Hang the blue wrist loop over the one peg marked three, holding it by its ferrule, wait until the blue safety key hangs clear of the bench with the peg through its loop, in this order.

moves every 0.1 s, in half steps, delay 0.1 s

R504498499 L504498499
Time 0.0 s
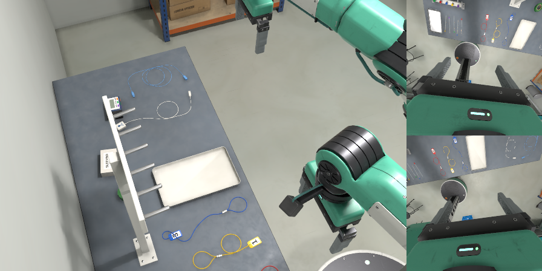C556 R526690456500600500466500594110e586635384 L552693338501600500466500594110e614646269

R503508497500494500500
R503526493500482500495
R501548487500470500500
R501566484500460500496e498502498
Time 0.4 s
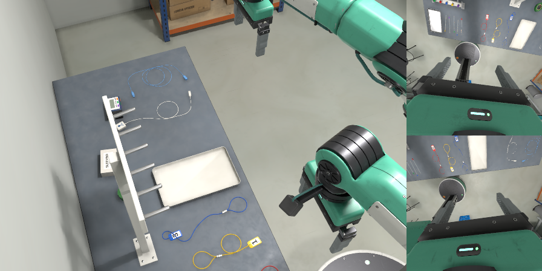C556 R526694456500600500457500590105e586635384 L552693339501600500466500594110e614646269

R498580482500452500500e498500502
R498588480500446502496e495502505
R497594478500442502500e490502508
R497594478500442500496e486502513
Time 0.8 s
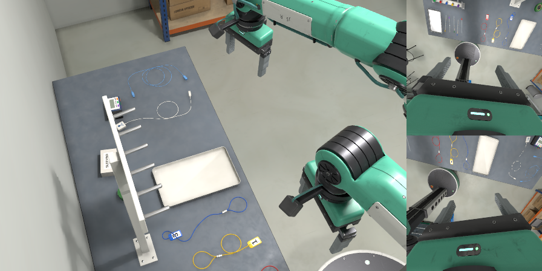C556 R525713452500600500427500569097e586635384 L552693338501600500466500594110e614646269

R497594478500442500500e481504518
R497596476500442500496e478506523
R497594476500442502500
R497594476500442502496
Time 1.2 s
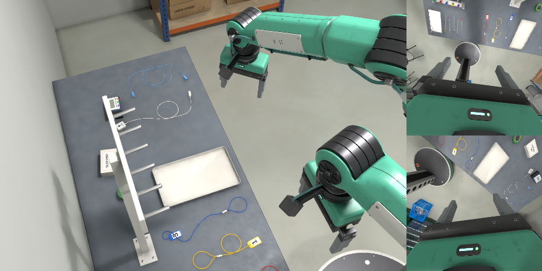C556 R523734447500600500405500531089e583635388 L552693338501600500466500594110e614646269

R497594476500442500500
R497594476500442500496e456526526
R495594477498442500500e448542505
R495594477498444502496e443556483
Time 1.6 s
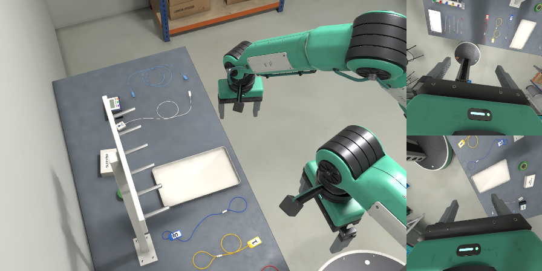C556 R521758441500600500402500482081e573641394 L552693339501600500466500594110e614646269

R497594476500442502500e442564476
R498594474500442500496e444568475
R497594476500442500500e446574475
R497594478500442502496e449578472
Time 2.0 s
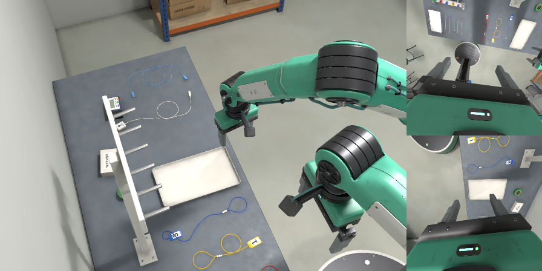C556 R520776437500600500415500447073e564651390 L552693338501600500466500594110e614646269

R497594478500440502500e453584469
R495594477500442502496e457588470
R497596476500442500500e461598463
R497594478500440500496e468604458
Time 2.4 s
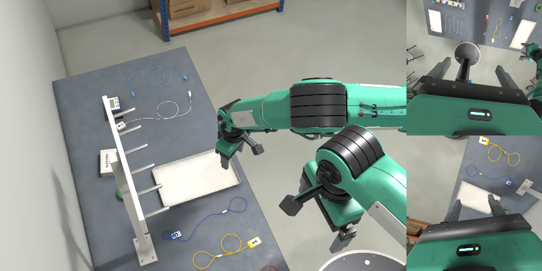C556 R518797432500600500446500416065e554668385 L552693339501600500466500594110e614646269

R498594480498440502500e476610454
R498594480498442502500e484618452
R498596480500442502500e492624453
R498596482500442502500e494614471
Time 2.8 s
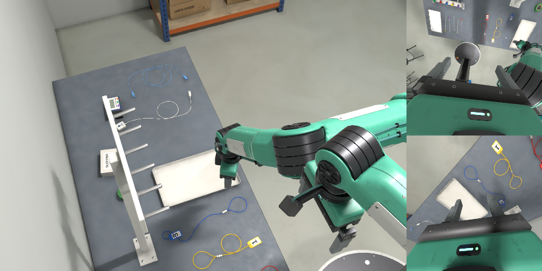C556 R517818428500600500486500401061e549691375 L552693338501600500466500594110e614646269

R499598484500440500500e495604485
R499596486498442500500e501604487 Le494500499
R499592488498446502500e505598493
R500582492500456502500e501580506
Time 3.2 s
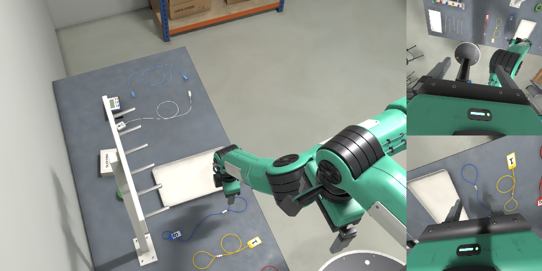C556 R516840425501600500530500405061e548714370 L552693338501600500466500594110e614645269

R501566494500470502500e503566505
R503554495e511568496
R503540497e511554496
R502524500
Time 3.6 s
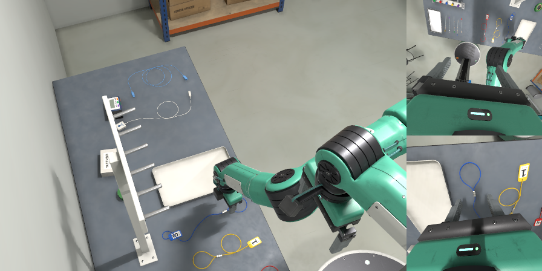C556 R516854423500600500547500411061e550730370 L552693339501600500466500594110e614646269

R502512500
R502504500500500500500
R502498500
hold
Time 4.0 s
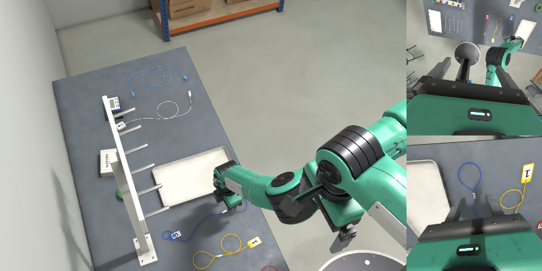C556 R515857423500600500546500411061e550734370 L552693339501600500466500594110e614646269

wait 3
R504496499
hold
R504496499
hold
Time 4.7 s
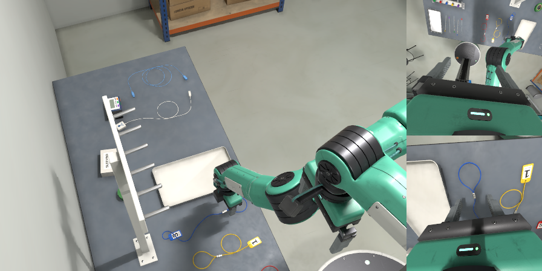C556 R516857423500600500546500411061e550734370 L552693338501600500466500594110e614646269

hold
R497512497500498500483
R493528495500498500466
R493536497500498500500
R496536499500498500496e506542509
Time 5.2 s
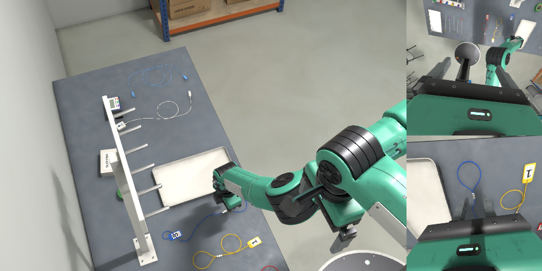C556 R515860423500600500547500412027e550736371 L552693338501600500466500594110e614646269

R498532500e511544504
R502526500e506530507
R502516500e502518508
R502508500
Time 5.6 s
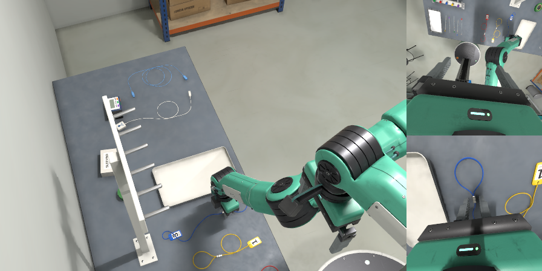C556 R514868423501600500548500412023e552744373 L552693338501600500466500594110e614646269

R502502500
hold
R502498500500500502492
hold
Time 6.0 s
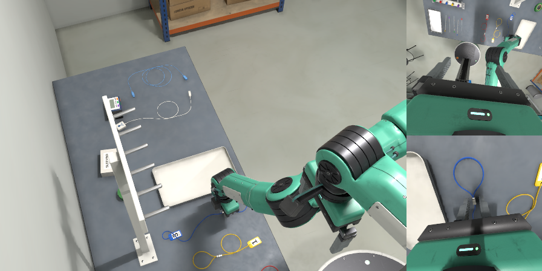C556 R514868423500600500548500412023e552745373 L552693338501600500466500594110e614646269

R502500500
hold
R502500500500500500485
hold
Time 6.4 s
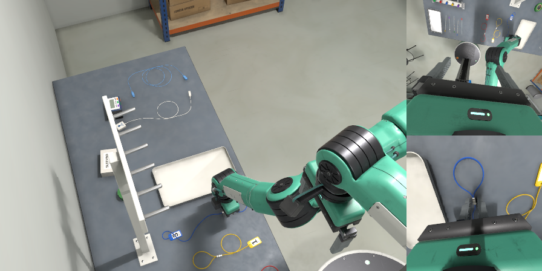C556 R514868423500600500548500412008e552745373 L552693338501600500466500594110e614646269

hold
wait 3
R504488499
R504472499
R499452496
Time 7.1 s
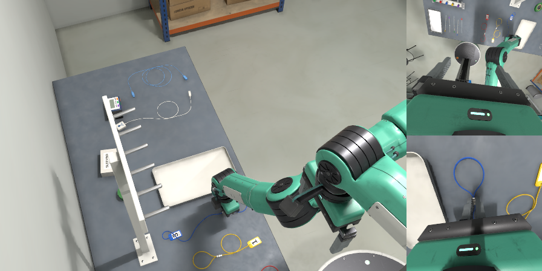C556 R514868423500600500548500412007e552744373 L552693338501600500466500594110e614646269

R494438493
R485424487497508503500
R475418481491518506500
R468418476484532510500e486432503
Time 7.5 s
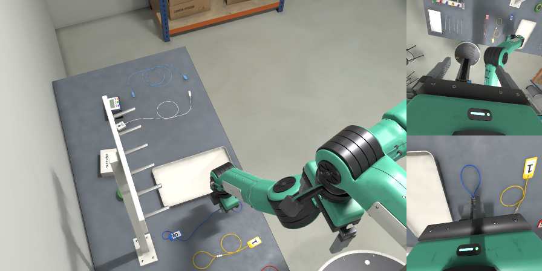C556 R512856421499600499546500411007e552735368 L552693338501600500466500594110e614646269

R466424475478542511500e481428516
R466428475473548510500
R468432476471548508500e489450515
R468432476471548508500e496464501
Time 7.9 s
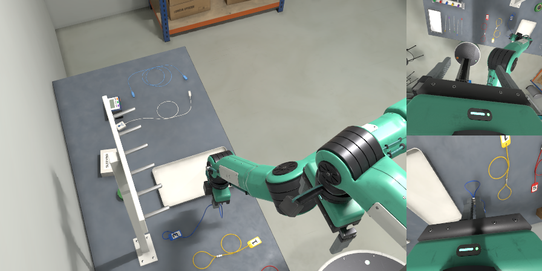C556 R505839416489598486519488403007e548719370 L552693338501600500466500594110e614646269

R468432476471548506500
R470432474470548502500e497462507
R468432474469548500500e500470502
R470434476469546500500e497460513
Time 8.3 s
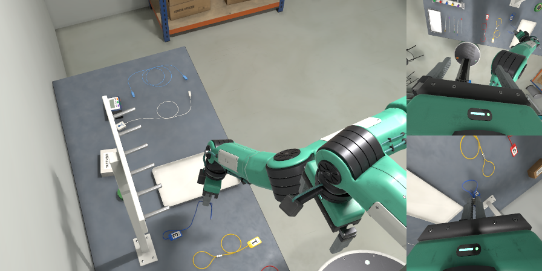C556 R497825411477593471485467407007e548710371 L552693338501600500466500594110e614646269

R471430478467546499500e496448519
R473428479467546497500e503464503
R475428479466544495500e506468499
R477424478466544495500e504450511
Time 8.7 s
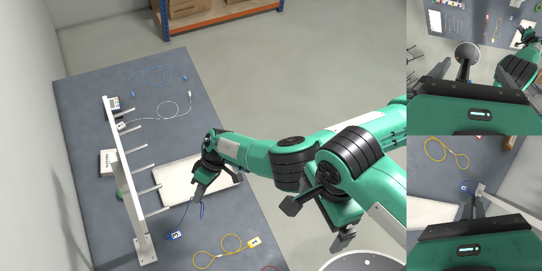C556 R491811406466585459455447428007e548701373 L552693339501600500466500594110e614646269

R480422482466544493500e506448511
R485420485465542491500e509452506
R489418486465542489500e513452503
R494414489465542489500e516442509
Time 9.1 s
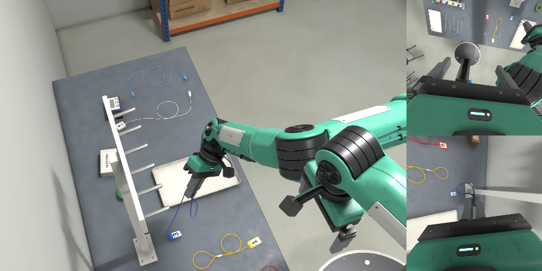C556 R486795402455575452433436462007e550690374 L552693338501600500466500594110e614646269

R500410492465540487500
R503406495462540486500
R505406495462540486500
R507404492464540483500
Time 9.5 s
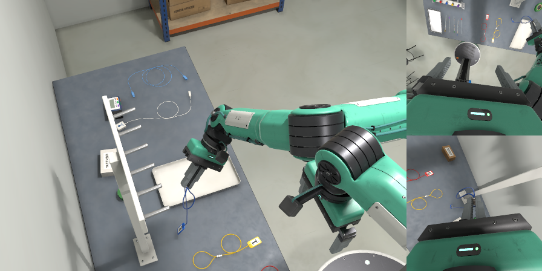C556 R485776401446566448422438503007e555674376 L552693338501600500466500594110e614646269

R506400491464538483500
R505396487463538481500e548420516
R505394487465538479500e557420517
R507392486465536479500
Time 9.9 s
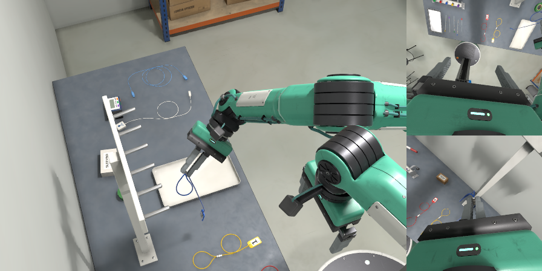C556 R486755399438559448421455542007e565657380 L552693339501600500466500594110e614646269

R507390486465536479500
R507398486469534478500
R505410487473530479500
R506424489478524482500
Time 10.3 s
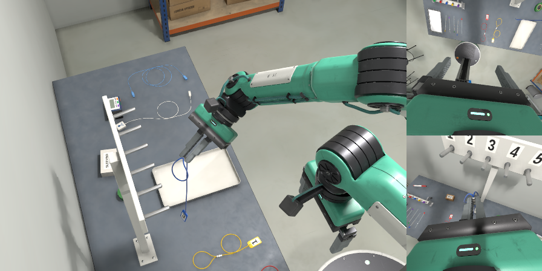C556 R487733396434556450431481570007e580641381 L552693339501600500466500594110e614646269

R505440493483518485500
R503458495488512490500
R503472497492508493500
R502484498
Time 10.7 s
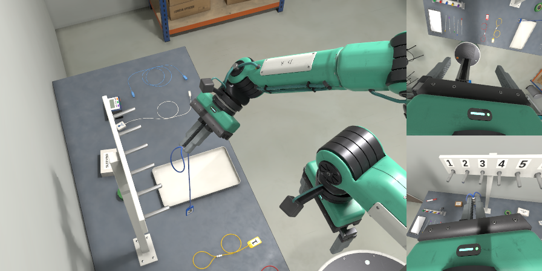C556 R487720395433557452441498581007e589635381 L552693338501600500466500594110e614646269

hold
R504498499
hold
hold
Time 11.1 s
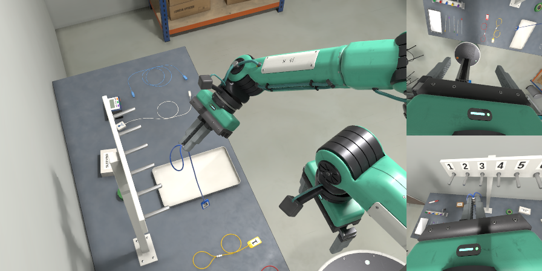C556 R487718394433557453442500582007e591634381 L552693338501600500466500594110e614646269

hold
hold
hold
hold
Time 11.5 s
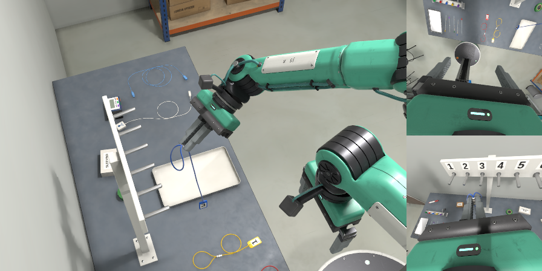C556 R487718394433557453442500582007e591634380 L552693338501600500466500594110e614646269

hold
hold
hold
hold
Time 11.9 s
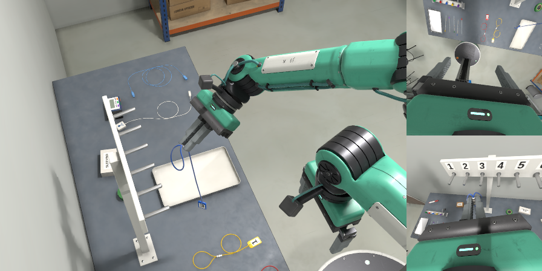C556 R487718394433557453442500582007e591634380 L552693338501600500466500594110e614646269

hold
hold
hold
hold
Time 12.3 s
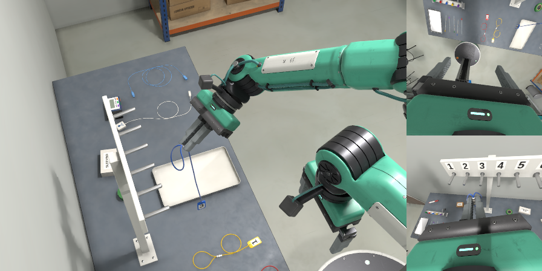C556 R487718394433557453442500582007e591634381 L552693338501600500466500594110e614646269

hold
hold
hold
hold
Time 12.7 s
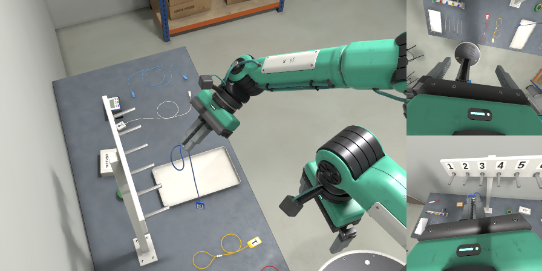C556 R487718394433557453442500582007e591634381 L552693338501600500466500594110e614646269

hold
hold
hold
hold
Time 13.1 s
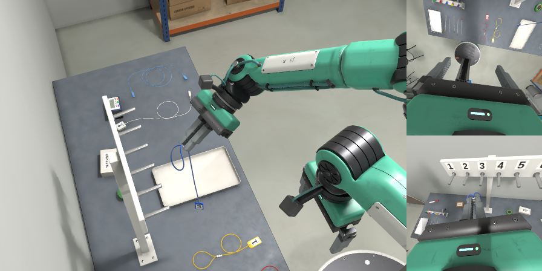C556 R487718394433557453442500582007e591634381 L552693338501600500466500594110e614646269

hold
hold
hold
hold
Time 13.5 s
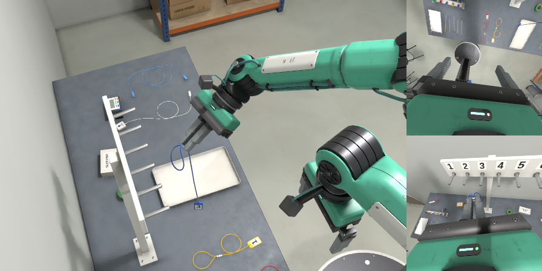C556 R487718394433557453442500582007e591634381 L552693338501600500466500594110e614646269

hold
hold
hold
hold
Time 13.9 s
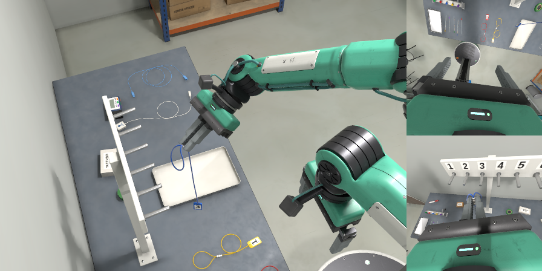C556 R487718394433557453442500582007e591634381 L552693338501600500466500594110e614646269

hold
hold
R488502501e483506508
R474506502e472510512
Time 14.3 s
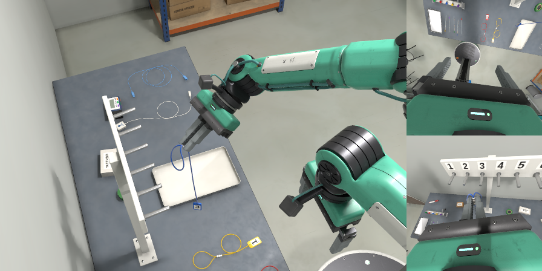C556 R487718394433557453442500582007e591634381 L552693338501600500466500594110e614646269

R468506503
R467504501
R469504496
R470500492
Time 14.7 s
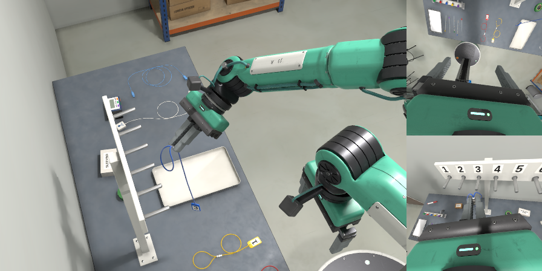C556 R480720395433558453442500582007e585637383 L552693338501600500466500594110e614646269

R469498490e472528484
R467498489e469536472
R465502491e470534482
R467504499
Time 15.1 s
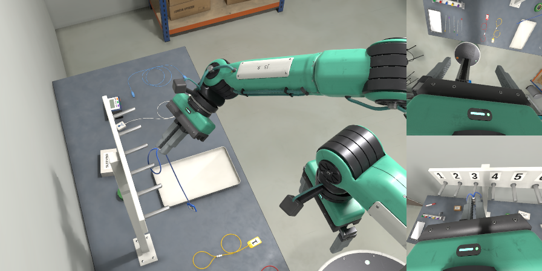C556 R472720393433558453442500582007e579643379 L552693338501600500466500594110e614646269

R473512510
R481520516e467530497
R490530512e467540480
R500538502498500502500e472536484
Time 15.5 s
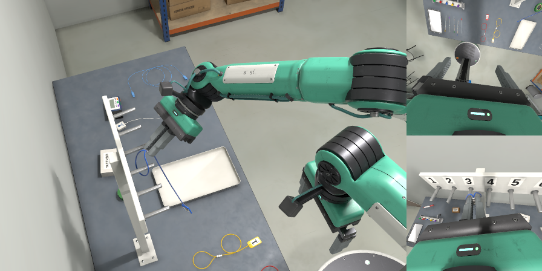C556 R466723395433557453442500582007e574646380 L552693338501600500466500594110e614646269

R503540497495500507500
R503542497492500512500
R502544498489500517500e467538497
R501548496487500517500e464554483
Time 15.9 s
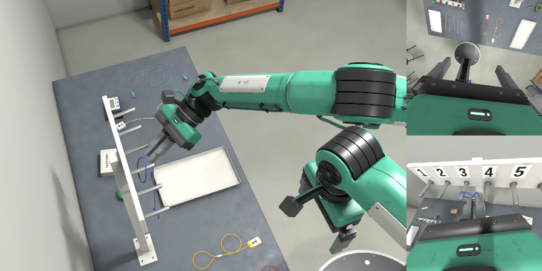C556 R465732395431553451442500582007e569652379 L552693338501600500466500594110e614646269

R498546490487500517500e465554487
R497544484489502517500e467546497
R496540480489502517500
R495536477489500517500
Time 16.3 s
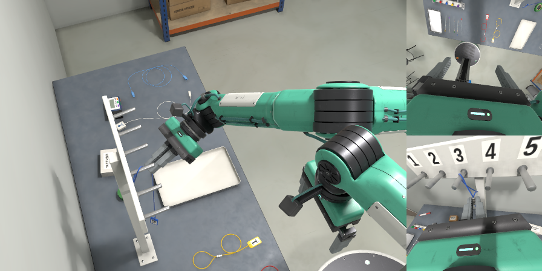C556 R464742393425539447443500582007e562662377 L552693339501600500466500594110e614646269

R495530477
R495526478
R497518484
R499512488
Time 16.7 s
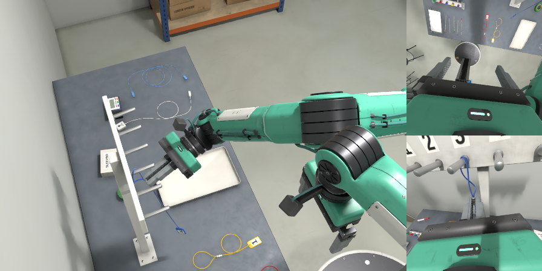C556 R462750388422531445443500582007e558668376 L552693339501600500466500594110e614646269

R502504491
hold
hold
hold
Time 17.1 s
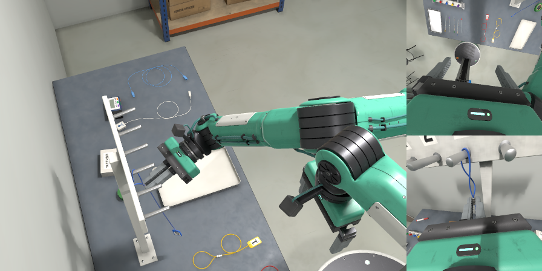C556 R462752387422531445442500582007e558670375 L552693338501600500466500594110e614646269

hold
hold
hold
hold
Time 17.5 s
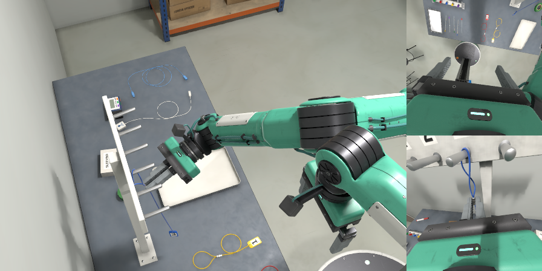C556 R462752387422531445442500582007e558670375 L552693338501600500466500594110e614646269

hold
hold
hold
hold
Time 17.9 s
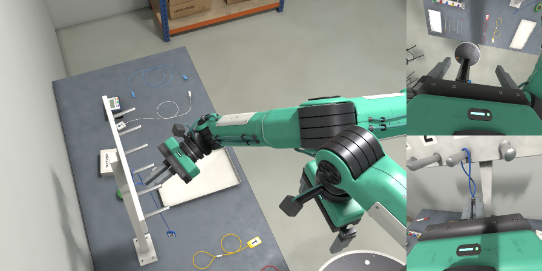C556 R462752387422531445442500582007e558670375 L552693338501600500466500594110e614646269

hold
hold
hold
hold
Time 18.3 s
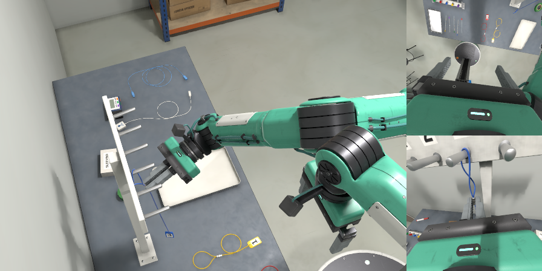C556 R462752387422531445442500582007e558670375 L552693338501600500466500594110e614646269

hold
hold
hold
hold
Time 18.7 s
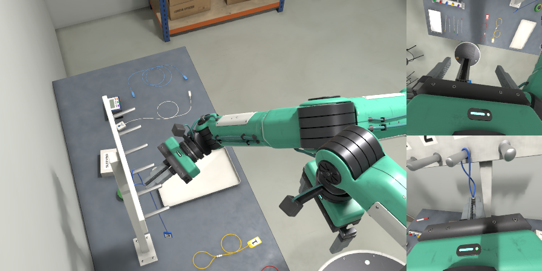C556 R462752387422531445442500582007e558670375 L552693338501600500466500594110e614646269

hold
hold
hold
hold
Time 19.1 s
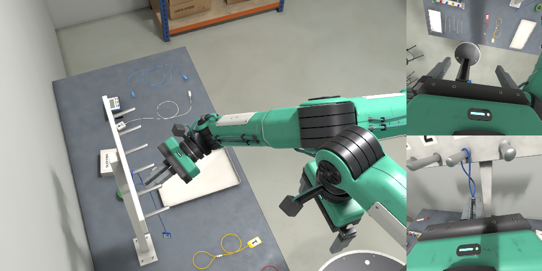C556 R462752387422531445442500582007e558670375 L552693338501600500466500594110e614646269

hold
hold
hold
hold
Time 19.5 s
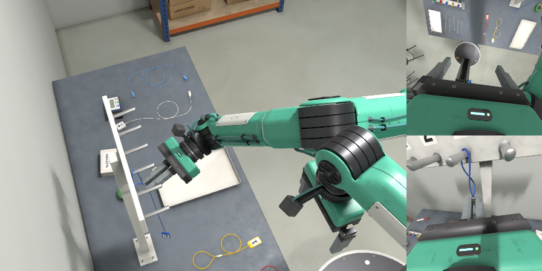C556 R462752387422531445442500582007e558670375 L552693338501600500466500594110e614646269

hold
hold
hold
hold
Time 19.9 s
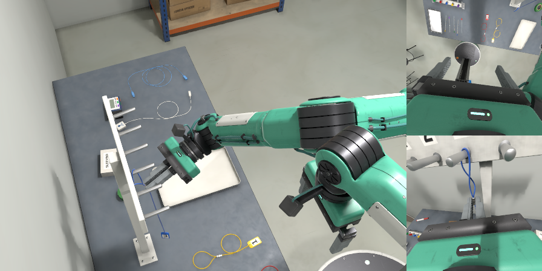C556 R462752387422531445442500582007e558670375 L552693338501600500466500594110e614646269

R502498500498500500528
hold
hold
hold
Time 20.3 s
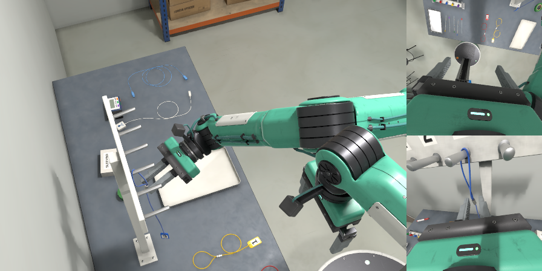C556 R461752387422531445442500582032e557670376 L552693338501600500466500594110e614646269

R513496505502500500505
R528492516
R547486531500500502510
R565480543
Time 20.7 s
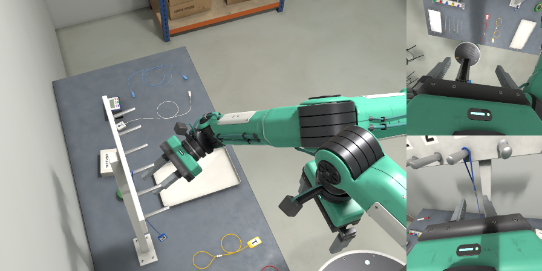C556 R464752388422531445443500582040e558669376 L552693338501600500466500594110e614646269

R574472552500500500510
R574464552
R569464545
R555468535
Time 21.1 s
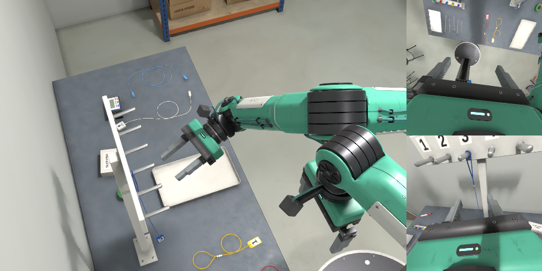C556 R478746399422531446443500582060e561662378 L552693339501600500466500594110e614646269

R536476523
R516488509
hold
hold
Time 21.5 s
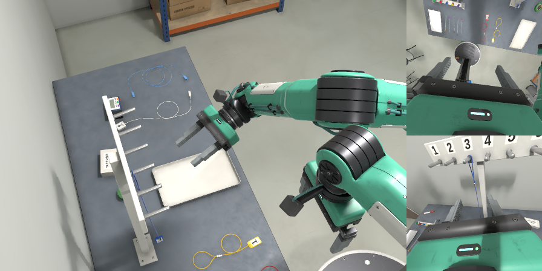C556 R486742404422531446443500582060e564658380 L552693338501600500466500594110e614646269

hold
hold
R504496501
hold
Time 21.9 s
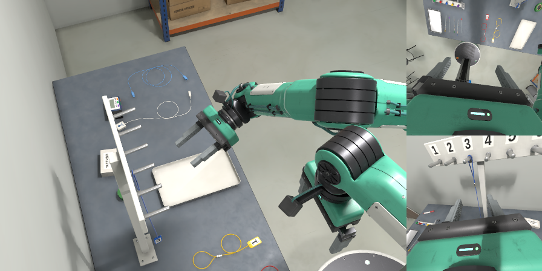C556 R486742404422531445443500582060e564658380 L552693338501600500466500594110e614646269

hold
hold
hold
hold
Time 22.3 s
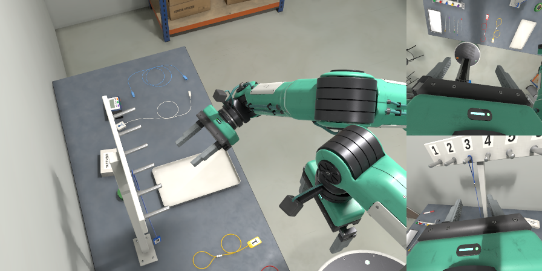C556 R486742404422531445443500582060e564658380 L552693339501600500466500594110e614646269

hold
hold
hold
hold
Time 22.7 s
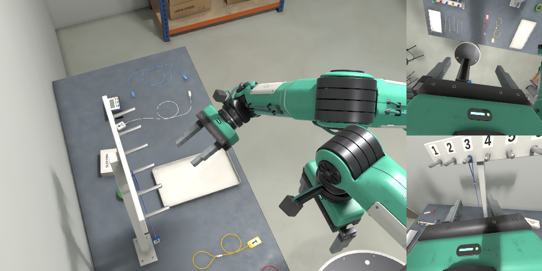C556 R486742404422531445443500582060e564658380 L552693338501600500466500594110e614646269

hold
hold
hold
hold
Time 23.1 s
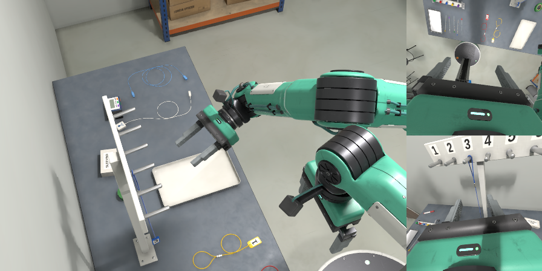C556 R486742404422531445443500582060e564658380 L552693338501600500466500594110e614646269

hold
hold
hold
hold
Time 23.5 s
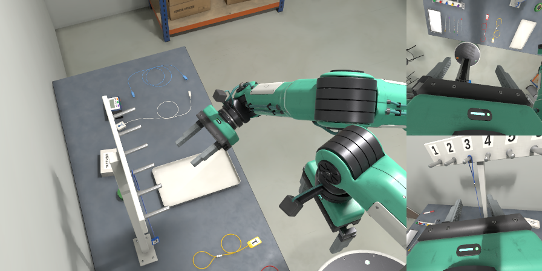C556 R486742404422531445443500582060e564658380 L552693338501600500466500594110e614646269

hold
hold
hold
hold
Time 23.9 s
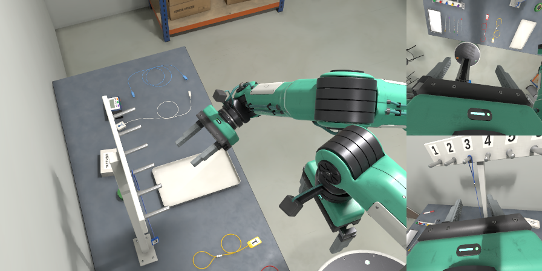C556 R486742404422531445443500582060e564658380 L552693338501600500466500594110e614646269

hold
hold
hold
hold
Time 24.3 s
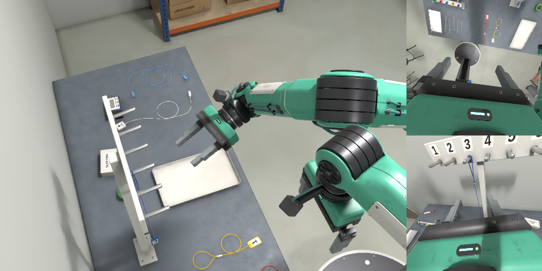C556 R486742404422531445443500582060e564658380 L552693338501600500466500594110e614646269

done
